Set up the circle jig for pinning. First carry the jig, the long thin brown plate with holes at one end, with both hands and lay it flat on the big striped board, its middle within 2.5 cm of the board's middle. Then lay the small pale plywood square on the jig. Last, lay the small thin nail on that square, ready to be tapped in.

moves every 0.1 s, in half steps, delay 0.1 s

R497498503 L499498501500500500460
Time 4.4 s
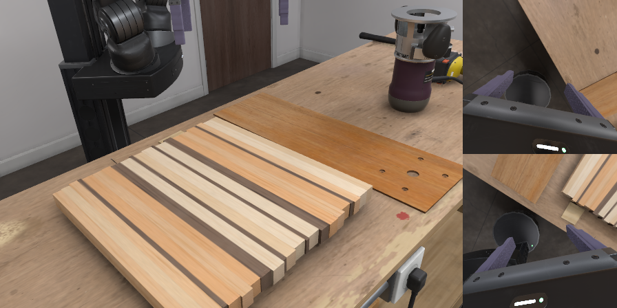C531 R463573521500600500494500400110e394494569 L537586602500600500494500400110e464511643

R501504501 L498502493497502497460
R507512498500498500500 L497510480496506493460
R515524496500496500500 L495518459491510486500
R523534494501496499500 L496526441488514480500
R528544491501496499500 L496530432485518478460
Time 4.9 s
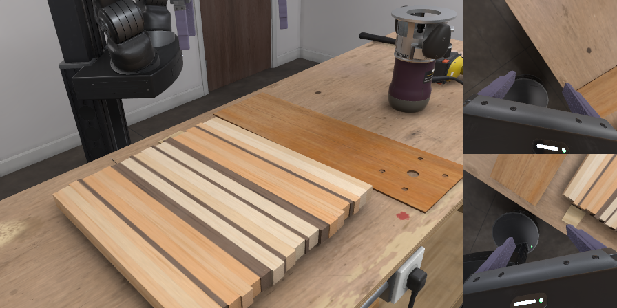C531 R467578520500600501496501400110e397494564 L537591593509599494486495401093e461509643

R534552488501494499500 L496532429484520476467
R538558489501492499500 L496530427483520475500
R539558488501492499500 L495530425483520475500
R539556488501494499500 L495532425483520475500
R539556488500494500500 L496532427483518475500
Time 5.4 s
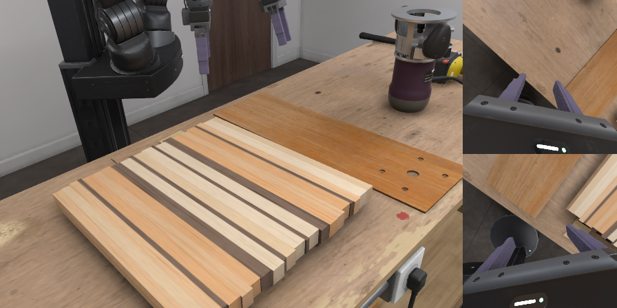C531 R478594516499600503502503400110e408494550 L536600572528593475465486407060e457507641

R539558491501492499500 L496530429483518475500
R539558491501492499500 L495528428483520475500
R537556488500494497500 L493528427483520475500
R535552490500494497500 L495530428483520475500
R527548492500494500500 L493530427481520473500
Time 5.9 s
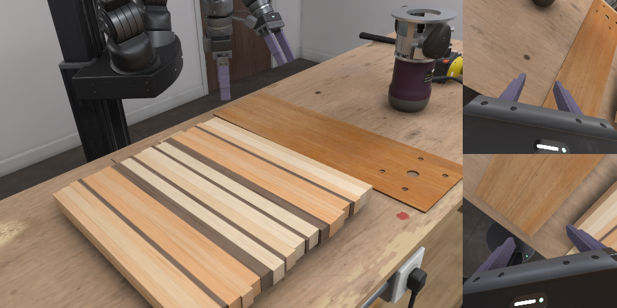C531 R489611512500600505509505401110e420500534 L535609551542579455445483418060e457510635

R518544495500496500500 L493530427484520473500
R511540497 L492528428484520473500
R506540500 L493528429484518476500
R501538501 L495534442486514480500
R499534501 L495542459488510486500
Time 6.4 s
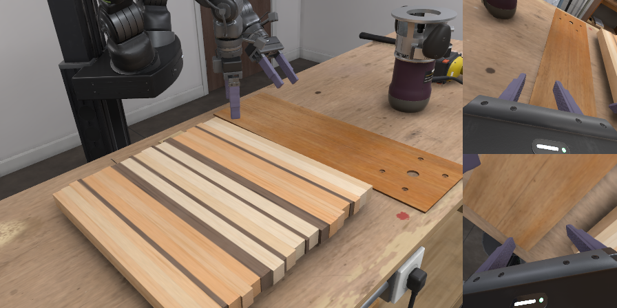C531 R492622511499600505511505401110e426504528 L533617533548562438429486431060e459518626

R497528503 L497540477494506492500
R499518504 L498532493
R499508501 L497518500499502499500
hold
hold
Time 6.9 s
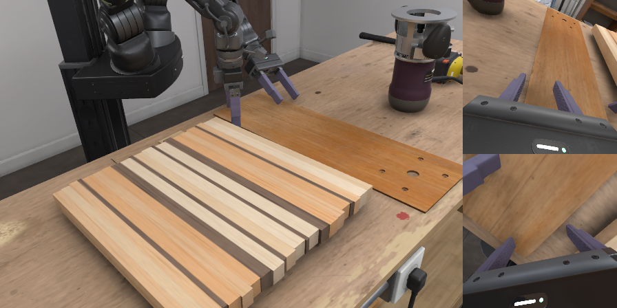C531 R492628511499600505511505401110e429507525 L533625528548557434426487434060e462526620

L499498501
hold
hold
R497496503 L497496503
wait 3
R499506504 L497504500
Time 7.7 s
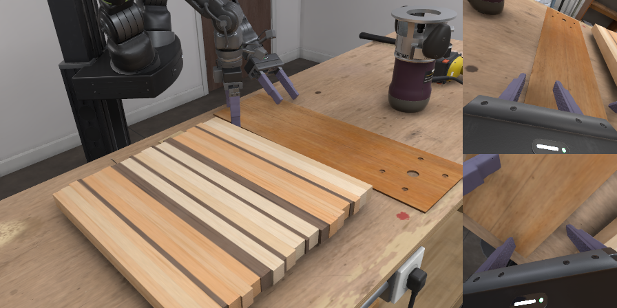C531 R492628511499600505511505401110e428507525 L533625528548557434426487435060e462526620

R499512504 L493512499
R499510504 L493512499
R499508504 L493508499
R503504506501498499500 L493502496
R507500510501496499500 L486502492499502501500
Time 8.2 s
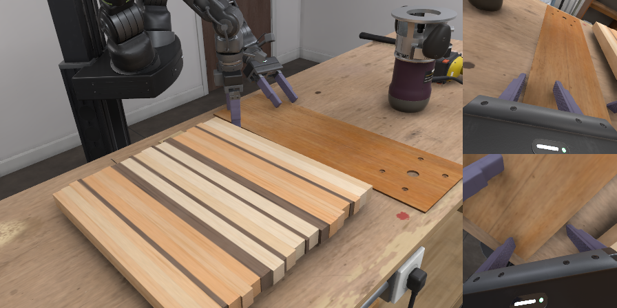C531 R492630512499600505511505401110e430508524 L532628528549557434426487434060e462527618

R516500515504492496500 L477502483496504504500
R522500521506490491500 L471502478494506506500
R529500528507486490500 L461502468496510507500
R533500532508484489500 L451502461494512509500
R534498533 L451500461
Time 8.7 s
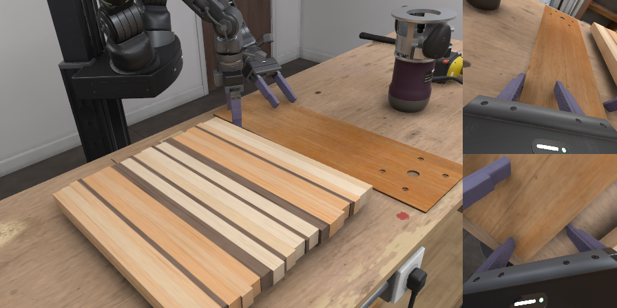C531 R493630512500600505513505401110e430508524 L531627526548557433425486435065e462528618

R534494533508482489500 L451498461
R533486535508480486500 L451490461
R533476535505480483500 L453480463
R533466535 L450466463490512507504
R533458532 L451456461
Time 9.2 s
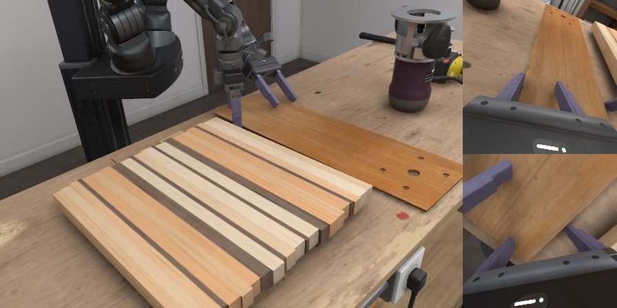C531 R493628513502600504511504401110e428506527 L531626527548557434426486434066e461525619

R534454531 L451450458
R534450531 L451448458
R533452532 L451448461
R533456532 L450454460
R534464531503480486500 L451462458
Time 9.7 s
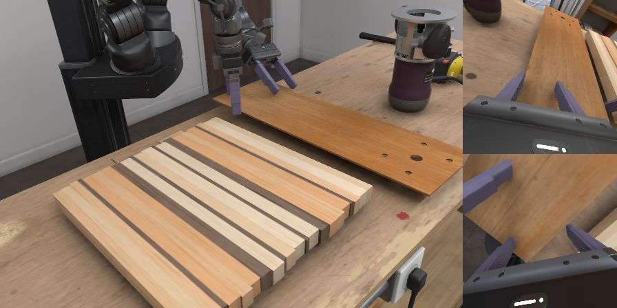C531 R493618513502600505511505401110e424503530 L531615527548557434426486434066e459520622

R534474531 L451472458
R534484531 L451482461
hold
hold
L450492460
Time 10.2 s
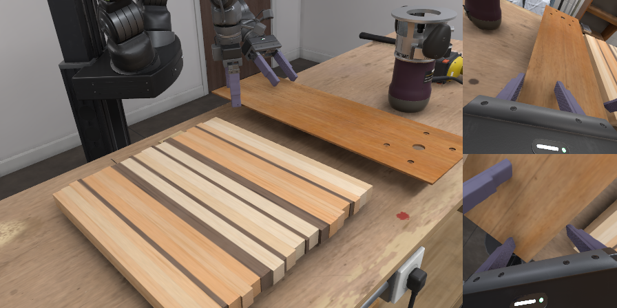C531 R493613513502600505511505401110e423502532 L531610527548557433426486435066e458518624

R532492531 L448492458
R523492525 L443494453492514509500
R516494518504482484500 L434494444492516509500
R506496508504484484500 L424492432490518507500
R494494497503486486500 L412492421492518506500
R486494489504488487500 L404492412492520506500
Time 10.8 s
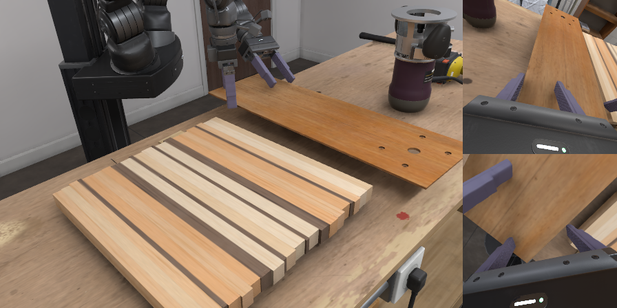C531 R490613510502600505509505401110e421501533 L528611523546557432424486436066e457518623

R480496483504488487500 L398492407492522509500
R478496479501488487500 L395494404492522509500
R480496478501490487500 L392492404490522507500
R478496476503490486500 L392492404490522507500
R480496475501488487500 L391492406492522509500
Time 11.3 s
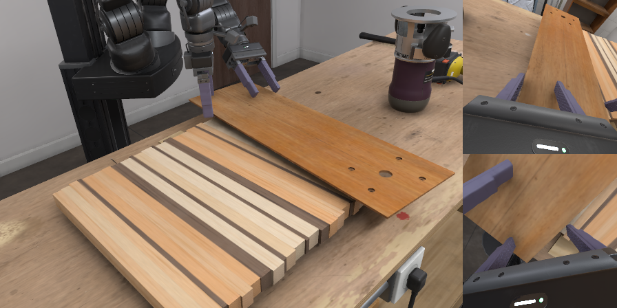C531 R475613498503600505500505400110e416499537 L514611508541558429419487443066e451522615

R480496475501488487500 L390492407492522509500
R481496473501488487500 L390490407490522510500
R483496472501488487500 L390490407490520510500
R483496472501490487500 L390492410492520509500
R483498472501490487500 L388492408492522509500
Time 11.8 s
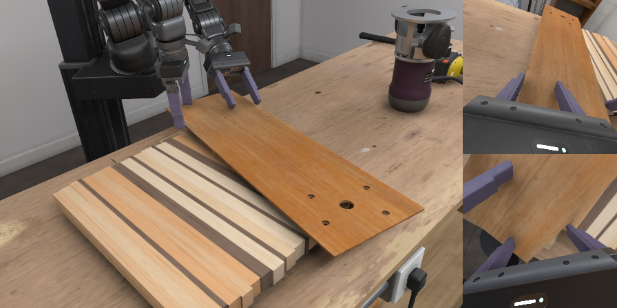C531 R460613484503600504492505400110e414498537 L500611491534558426414487450066e446528608

R484498471500488486500 L390490410492522509500
R485498472500488486500 L391490414492520509500
R490498473501488487500 L393490418492520511500
R497500477501486487500 L398490427492520511500
R505500483500486489500 L407490435493518510500
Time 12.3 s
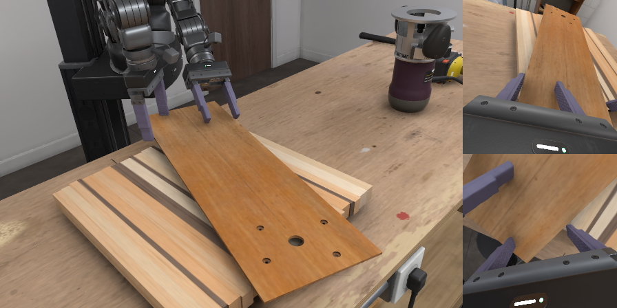C531 R445612471504600504482504402110e413499535 L485611473527558423410487459066e442538600

R514504494 L416496446493516510500
R523508500501482487500 L424502457
R533516509 L433508469492512511500
R540522516505478489500 L439512477
R543520519507478490500 L443510481
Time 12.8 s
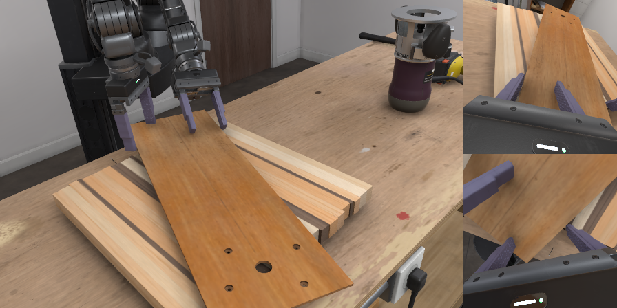C531 R438614464504600503478504403110e413501531 L478613465523558422408487463066e441546596

R544514521 L445506483
L443504484
hold
hold
R546490522504480487500 L446492484
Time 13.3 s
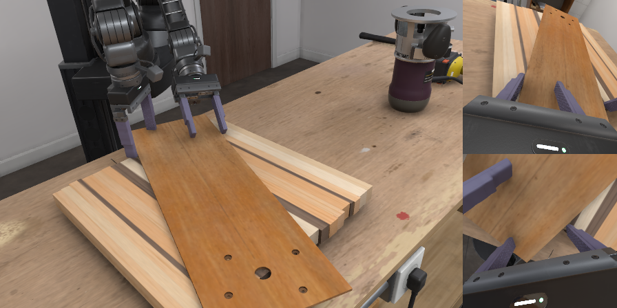C531 R438618464503600504478504403110e414503529 L478615465523557421408487463066e441547596

R548484525501482484500 L449486484495512511500
R557486530501484484500 L455486487495516511500
R564494537503488486500 L463488489495520511500
R574498541503492486500 L470490491495524511500
R581500543501494487500 L476490493495526511500
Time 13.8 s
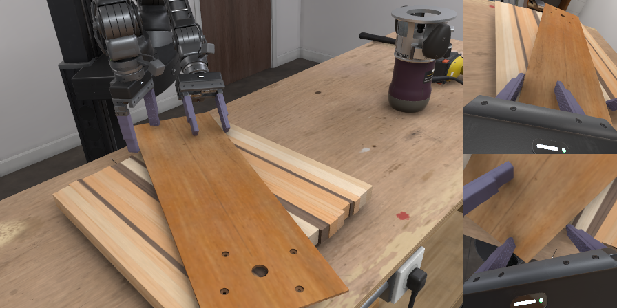C531 R441616466504600503474504404110e414501532 L480614465520558421407487467066e446548597

R586498544501496487500 L477492495495528511500
R586496541501496487500 L476496493495528511500
R581496537500492486500 L472498492496526513500
R575496531500490486500 L466502495497524514500
R567498526500488486500 L459508496499522513500
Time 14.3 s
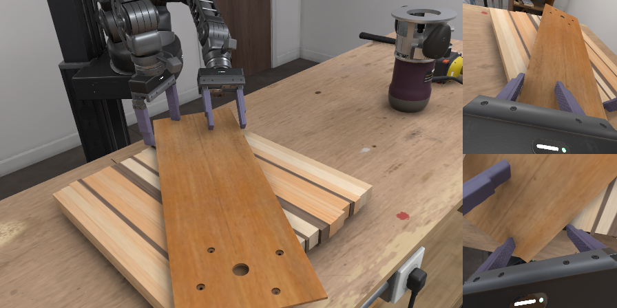C531 R452616474504600503457504410110e414500533 L491612466507556418402487483066e460559602

R561500520500484486500 L452514495499520513500
R553502515501482487500 L443518495
R545504511 L439518497
R543500511498478487500 L436516497
hold
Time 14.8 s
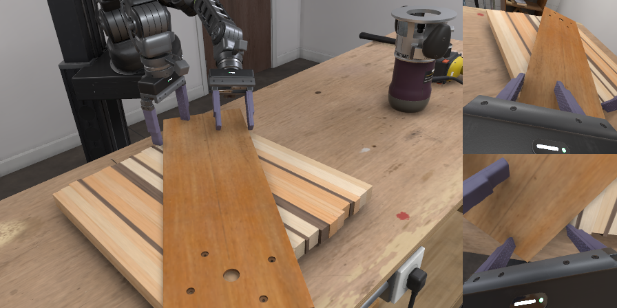C531 R455618476504600504454506411110e415501532 L494614467503555417402487488065e461564602

L436510494
hold
hold
R531498508501484490500 L452510498503508511500
R518498507500488494500 L469510500503506508500
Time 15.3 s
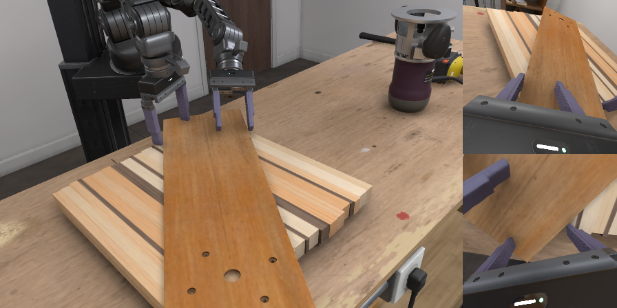C531 R455618476504600504454505411110e415501532 L494614467503555417402487488065e461564602

R509498506500492497500 L486508503501502504500
R497494506501496499500 L502498507501500501500
R489480503 L509486517501500501500
R484468502500496497490 L515472528
R489468511497502497500 L523456548
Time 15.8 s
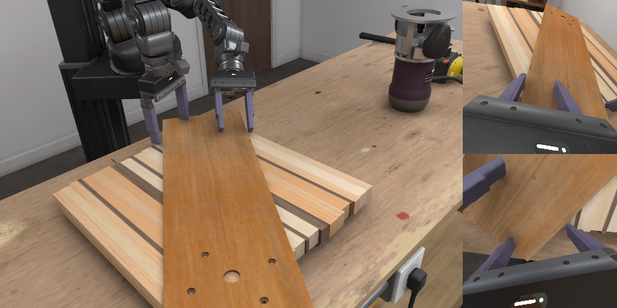C531 R454616476502600504453505412110e415501533 L495614468503557418402487487060e461564602

R490478524496510496500 L532450562
R491488538494518494500 L549452570
R491496550490526493500 L561460573
R492500554490526493500 L558466567
R491504550491524494500 L548470557
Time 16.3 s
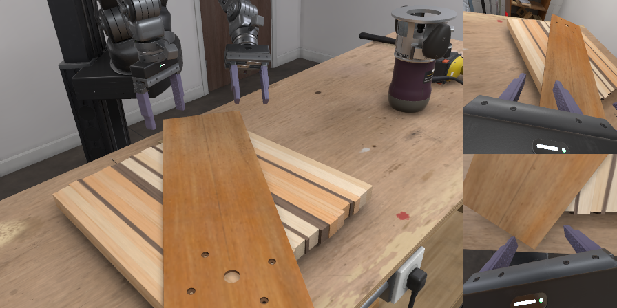C531 R451612485507600497440502420100e408495547 L508602485504557418402487486060e476546621

R492518534493520496500 L533478540
R496532521497512497500 L520486525
R500544508499506499500 L509494511
R503548500
R503540500
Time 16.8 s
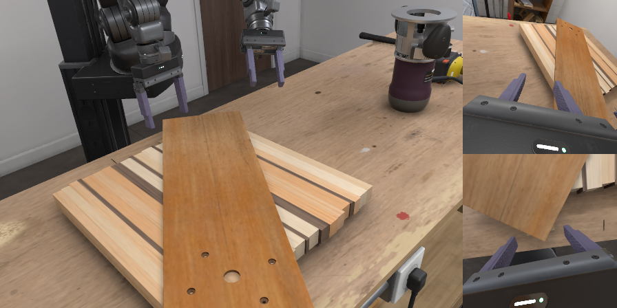C531 R450619491509599491430500428100e408495548 L515598493503557418402487487060e479545625

R500526500
R499512501
hold
hold
hold
hold
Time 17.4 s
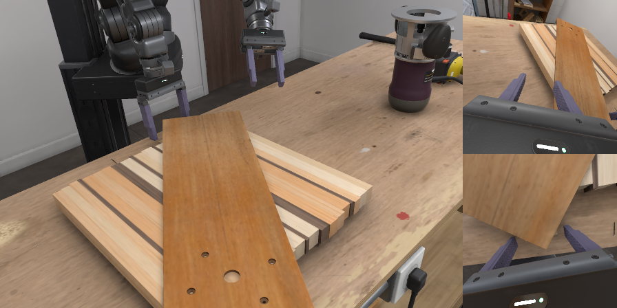C531 R451626491509599491430500428100e410496543 L515598493503557418402486487060e479545626

hold
L497498503
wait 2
R499510501
R497520500499500499500
R499522499
R499516499
R499508501
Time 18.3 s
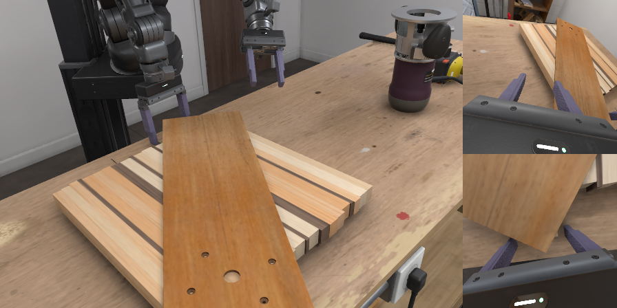C531 R451629490509599491430500428100e411497540 L515598493503557418402487487060e479545626

hold
hold
R499498501500500500464
hold
hold
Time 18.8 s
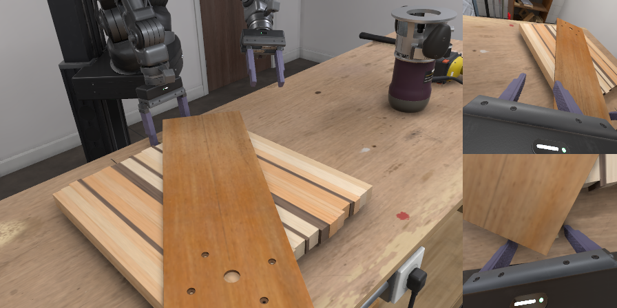C531 R451631490509599491430500428100e412498539 L515598493503557418402487487060e479545626

hold
hold
hold
hold
hold
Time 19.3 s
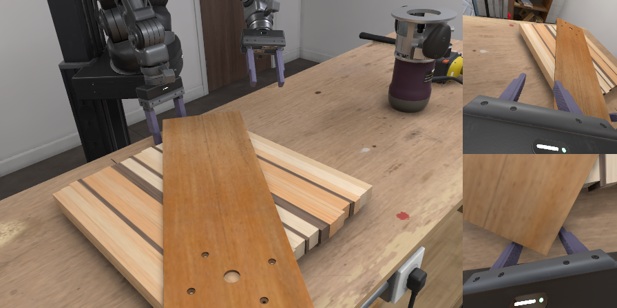C531 R451631490509599491430500428075e412498539 L515598493503557418402487487060e479545626

R496498501
R480494500
R462488499499502499500
R442484500499508499500 L497496503
R426480496500516500500
R428480488501524501500
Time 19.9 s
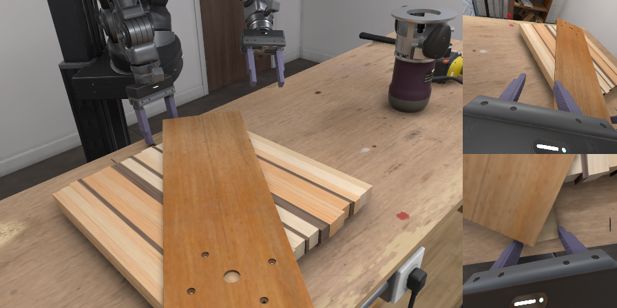C531 R441628490509599490427500432075e408495545 L515598493503557418402487487060e479544626

R439480483501528501500
R456484479500528500500
R469486481499526501500
R477490486499518501500
R487492493500510500500
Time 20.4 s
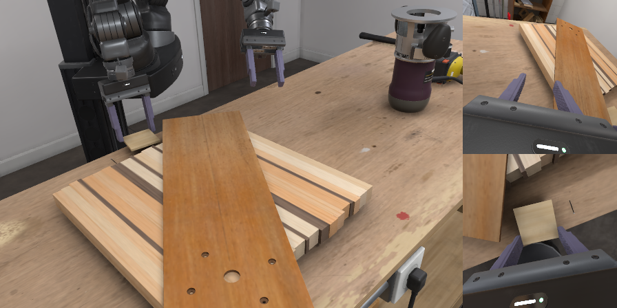C531 R429624485506599489413500450075e407495548 L515598493503557418402487487060e479545626

R491496497500506500500
hold
hold
hold
hold
R499480501500506500500
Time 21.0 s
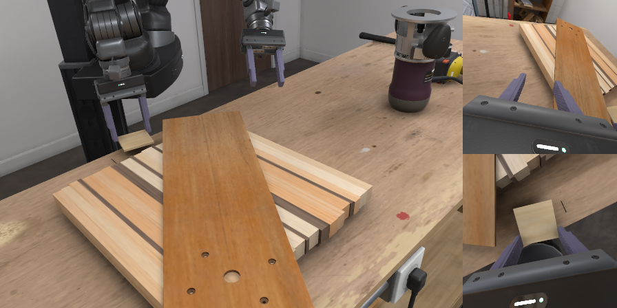C531 R427624484506599488411500455075e407495548 L515598493503557418402487487060e479545626

R499460501500512500500
R504446499500516500500e501492537
R515442493500520500500e505494530
R535456478500516500500e508500500
R556476465500512500500e515504467
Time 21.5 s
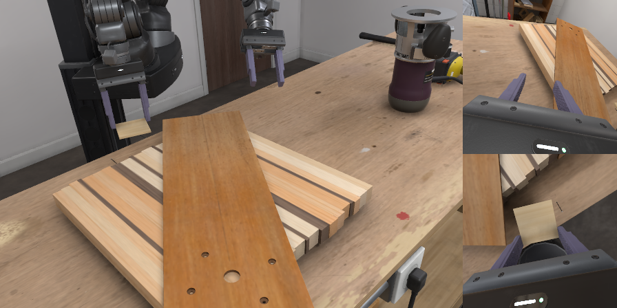C531 R429613483504599488406499466075e407493555 L515598493503557418402487487060e479545626

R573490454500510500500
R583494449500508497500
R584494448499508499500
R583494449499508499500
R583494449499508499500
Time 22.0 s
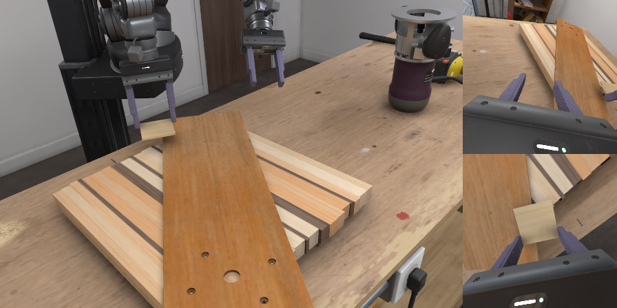C531 R451609468502599488403499476075e413498537 L515598493503557418402487487060e479544626

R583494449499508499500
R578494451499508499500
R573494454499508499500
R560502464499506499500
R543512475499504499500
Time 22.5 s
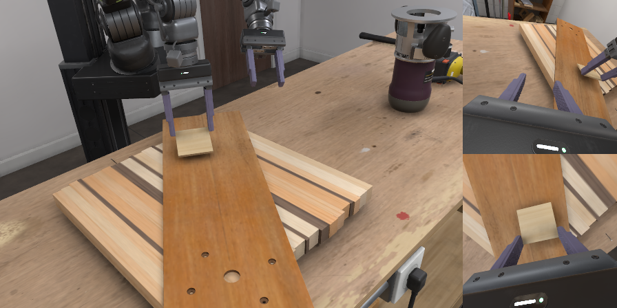C531 R473609454502599488401500484065e422509521 L515598493503557418402487487060e479544626

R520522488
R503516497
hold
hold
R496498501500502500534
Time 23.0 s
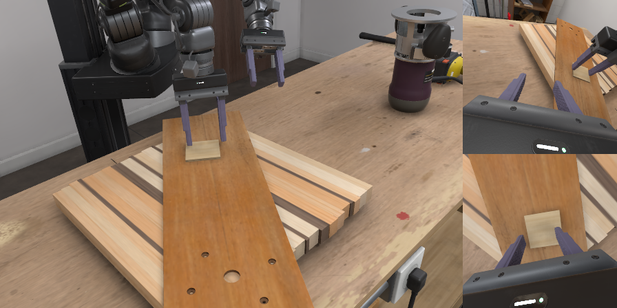C531 R477613451502599488401500486064e424511518 L515598493503557418402487487060e479544626

R493498499503504500500
R491498497503506500500
R489500497503506500500
R490500499503506500500
R491500497503506500500
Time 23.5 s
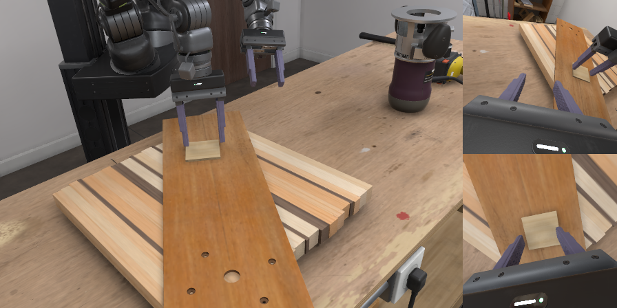C531 R476613450501599490401500489073e424512517 L515598493503557418402487487060e479544626

R493504499
R496508501
R499512501
R499512501
R499510501
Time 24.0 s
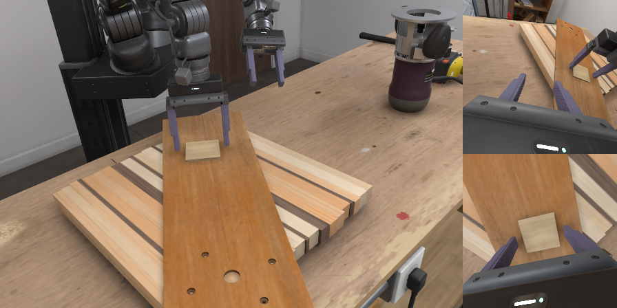C531 R475615450501600491400500492098e425513516 L515598493503557418402487487060e479544626

R499508501
hold
hold
R497498503500500500466
hold
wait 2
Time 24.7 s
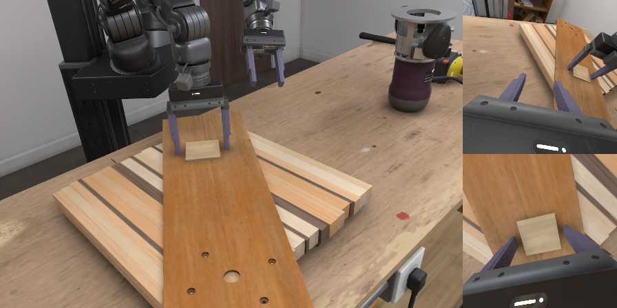C531 R475617450501600491400500492098e425514515 L515598493503557418402487487060e479544626

hold
hold
hold
hold
R499494501
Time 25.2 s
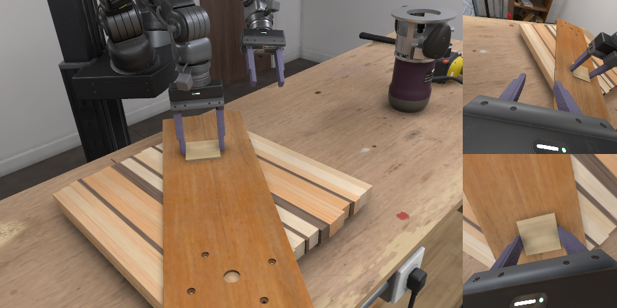C531 R475617450501600491400500492075e425514515 L515598493503557418402487487060e479544626

R500482500
R501472496500498500500
R508476486500494500500
R515486473500492500500
R517502471500494500500
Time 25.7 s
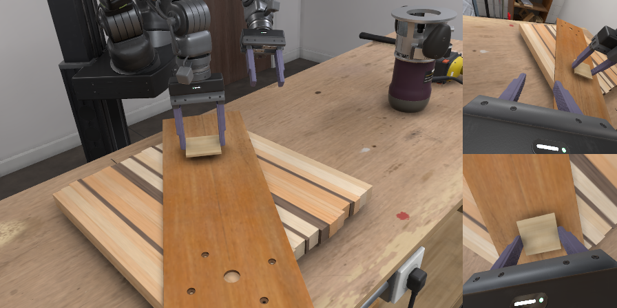C531 R476613448501600491401500490075e425514515 L515598493503557418402487487060e479544626

R514512477500496500500
R505516489499496499500
R501516499499498499500
R497510503
hold
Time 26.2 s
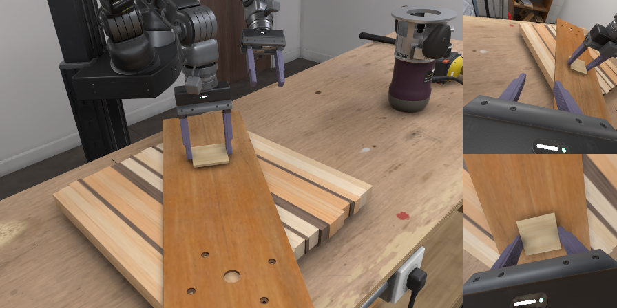C531 R479616442501600492401500486075e428519511 L515598493503557418402487487060e479544626

hold
hold
R499498501500500500519
hold
hold
hold
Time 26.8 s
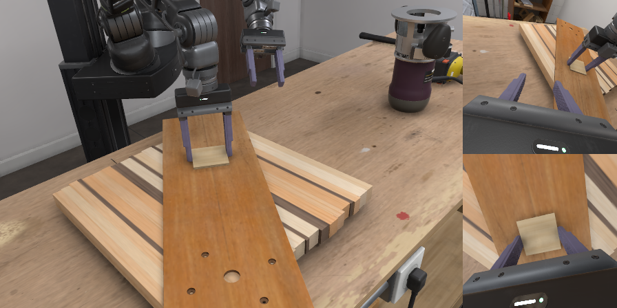C531 R479617442501600492401500486080e428520510 L515598493503557418402487487060e479544626

R499496504
hold
hold
hold
R496488501
R496472501
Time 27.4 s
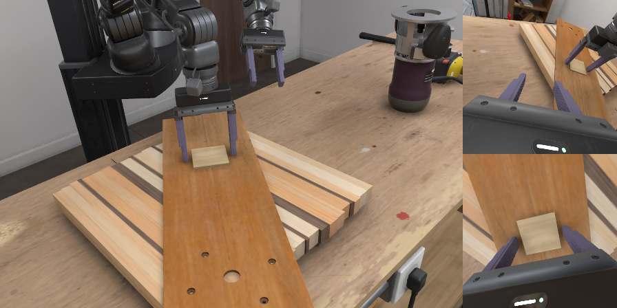C531 R479617443501600492401500486094e428519511 L515598493503557418402487487060e479544626

R485466507500496500460
R466474515500490500460
R442484522501486501460
R420492531504480501500
R407500535504476501460
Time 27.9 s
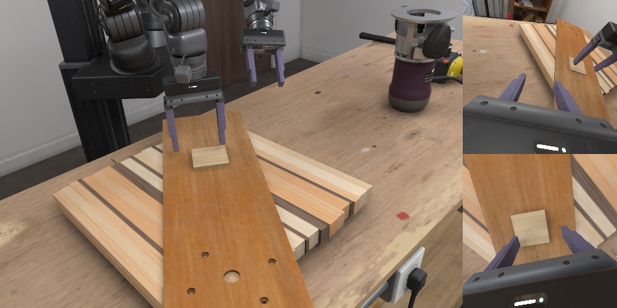C531 R472611445501600492402500479085e424514515 L515598493503557418402486487060e479544626

R404504538504474501460
R404508538503474503461
R403514537504474504500
R403518537506474503500
R404524535504474501500
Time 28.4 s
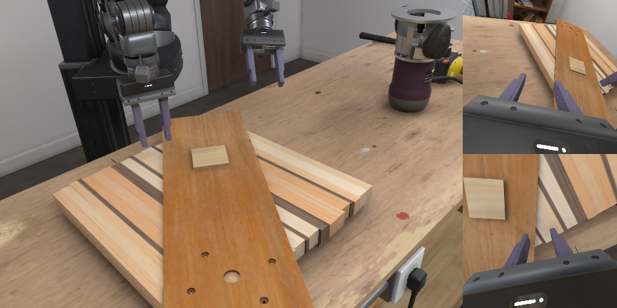C531 R446613455501600496410499456040e415504526 L515598493503557418402486487060e479544626

R410526535504474501500
R413528535503476503500
R424532530503480503500
R447536521501486501500
R469536512501492501500
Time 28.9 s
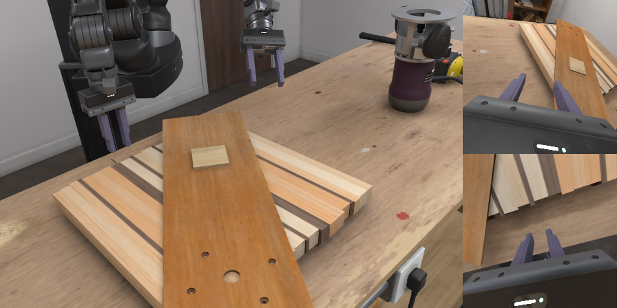C531 R422621464500600499423500437028e411501531 L515598493503557418402486487060e479544626

R486530506
R496520504
hold
hold
hold
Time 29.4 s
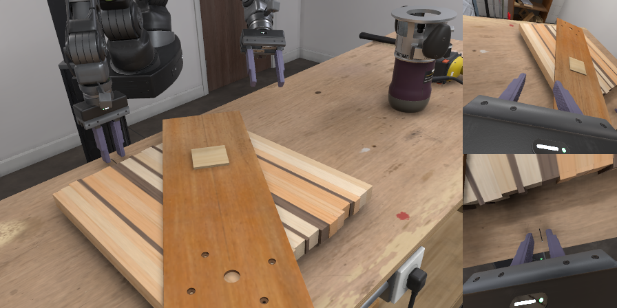C531 R419628466500600500425500434028e411503528 L515598493503557418402487487060e479544626

R499500501
R497504500
R496508501
R496508501
R497506503
R497506503
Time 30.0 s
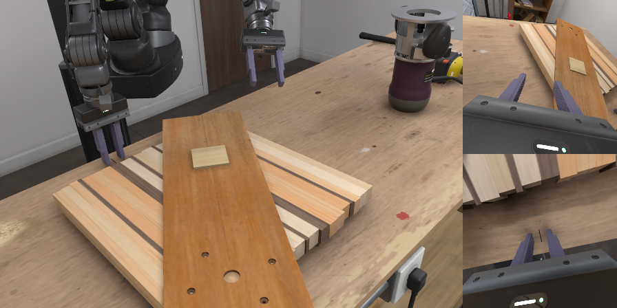C531 R418630465500600500425500434028e411504527 L515598493503557418402487487060e479544626

R497504503
R499504501
R499504501
R499498501
hold
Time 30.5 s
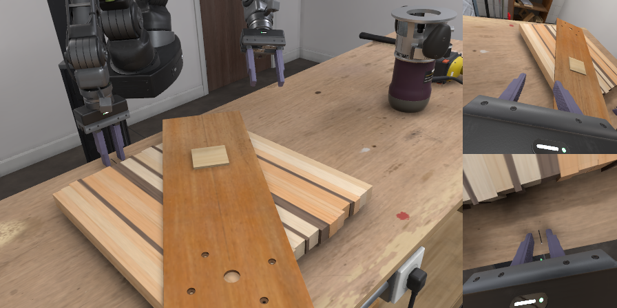C531 R418631466500600500425500434028e411504526 L515598493503557418402487487060e479544626

hold
hold
hold
hold
hold
R499500501500500500472
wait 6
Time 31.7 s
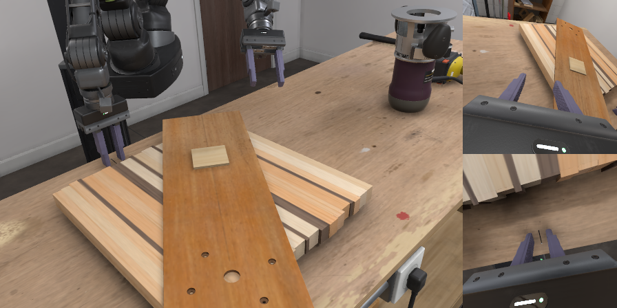C531 R418631466500600500425500434028e411504526 L515598493503557418402487487060e479544626

hold
hold
hold
hold
hold
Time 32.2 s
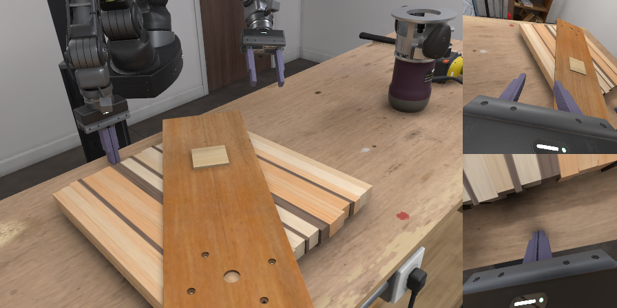C531 R418631465500600500425500434000e411504526 L515598493503557418402487487060e479544626

R497496503
R497484503
R499466501
R499452501
R499448501
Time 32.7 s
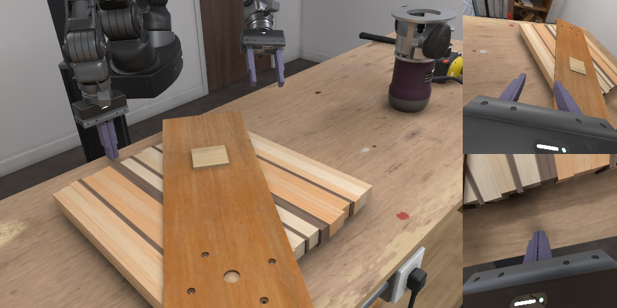C531 R418626466500600500425500434000e411503528 L515598493503557418402487487060e479544626

R500458503
R499472504
R499484501
R499494501
hold
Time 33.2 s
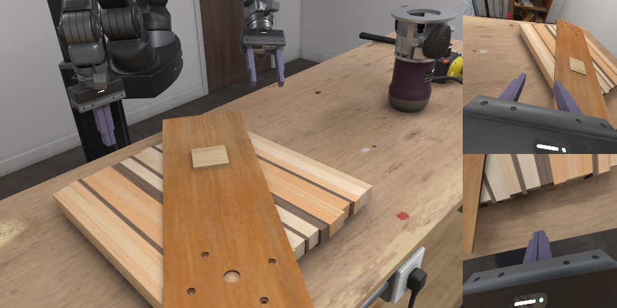C531 R418618465500600500425500434000e411500534 L515598493503557418402487487060e479544626

hold
hold
hold
R515496496
R537492488
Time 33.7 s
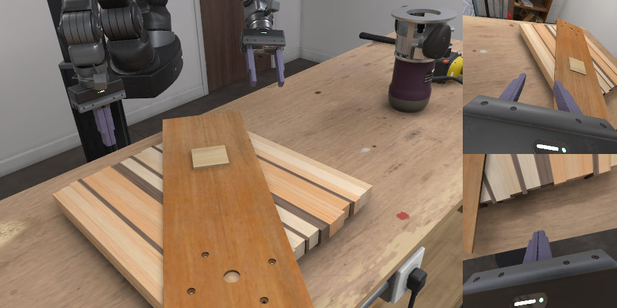C531 R420618465500600500425500434000e411500533 L515598493503557418402487487060e479544626

R560486478
R577482472
R587480467
R594480466
R596480465
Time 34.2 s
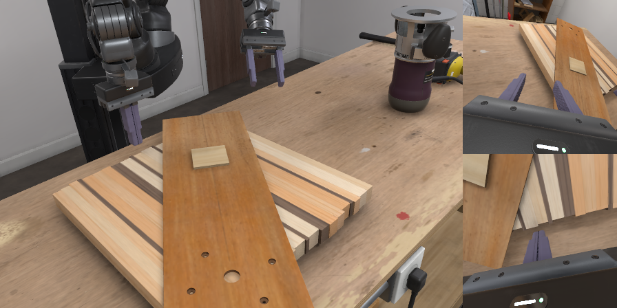C531 R439614457499600500425500434000e414503528 L515598493503557418402487487060e479544626

R596480465
R593480465
R594480466
R590480467
R583482469499498499500
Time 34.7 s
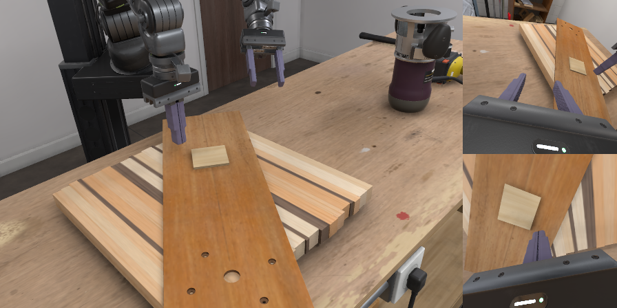C531 R466609447499600500425500434000e422512516 L515598493503557418402487487060e479544626

R568494476e531546466
R546506484
R522522491
R507534498
R501530501
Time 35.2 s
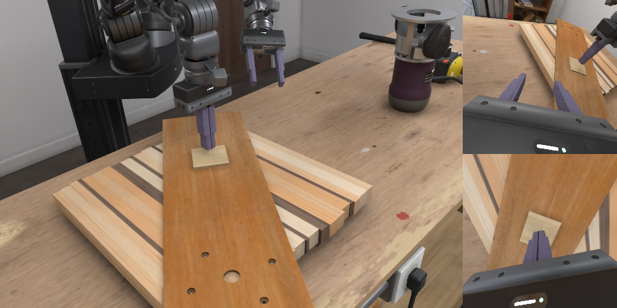C531 R479612442500600500425500434000e430523508 L515598493503557418402487487060e479544626

R499518501
R497508503
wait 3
R497496503500500500518
hold
R499498501
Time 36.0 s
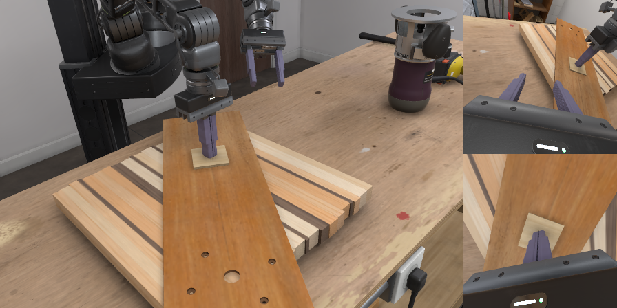C531 R479616442500600500425500433000e430524507 L515598493503557418402487487060e479544626

hold
hold
hold
hold
hold
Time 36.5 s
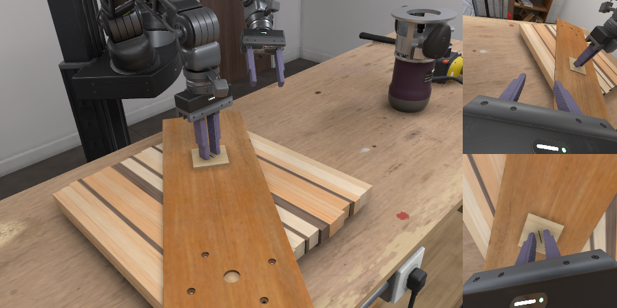C531 R480616442500600500425500433019e431524507 L515598493503557418402487487060e479544626

R497488503
R497470503
R495456511
R486446526
R477442544
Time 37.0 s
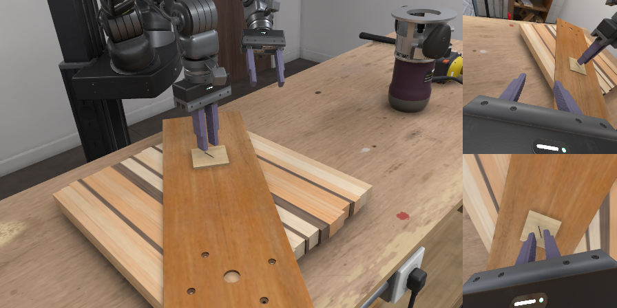C531 R479609443500600500425500433019e430522509 L515598493503557418402486487060e479544626

R466440561
R461442566
R466448561
R472462549
R481476531
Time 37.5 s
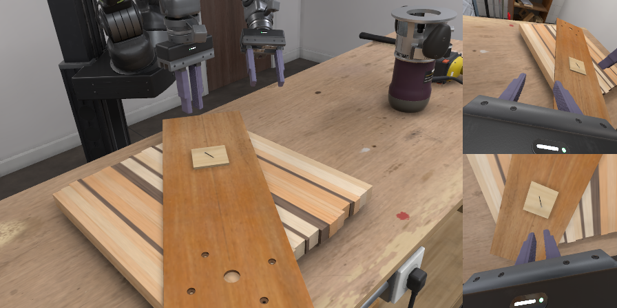C531 R471594458500600499425500433019e421507523 L515598493503557418402486487060e479544626

R489486517
R494492509
hold
hold
hold
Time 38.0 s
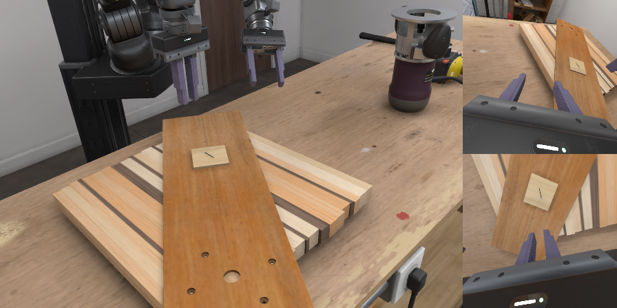C531 R469592461500600500425500433019e419504527 L515598493503557418402486487060e479544626

hold
hold
hold
hold
hold
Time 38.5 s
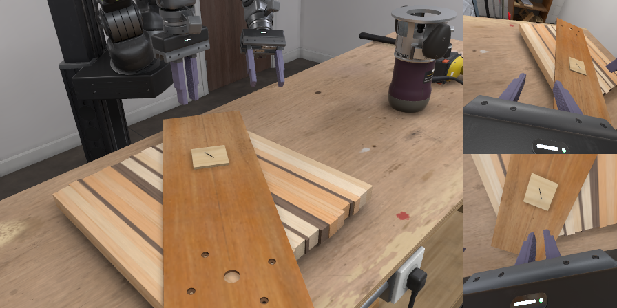C531 R469592461500600500425500433019e419504527 L515598493503557418402487487060e479544626

done
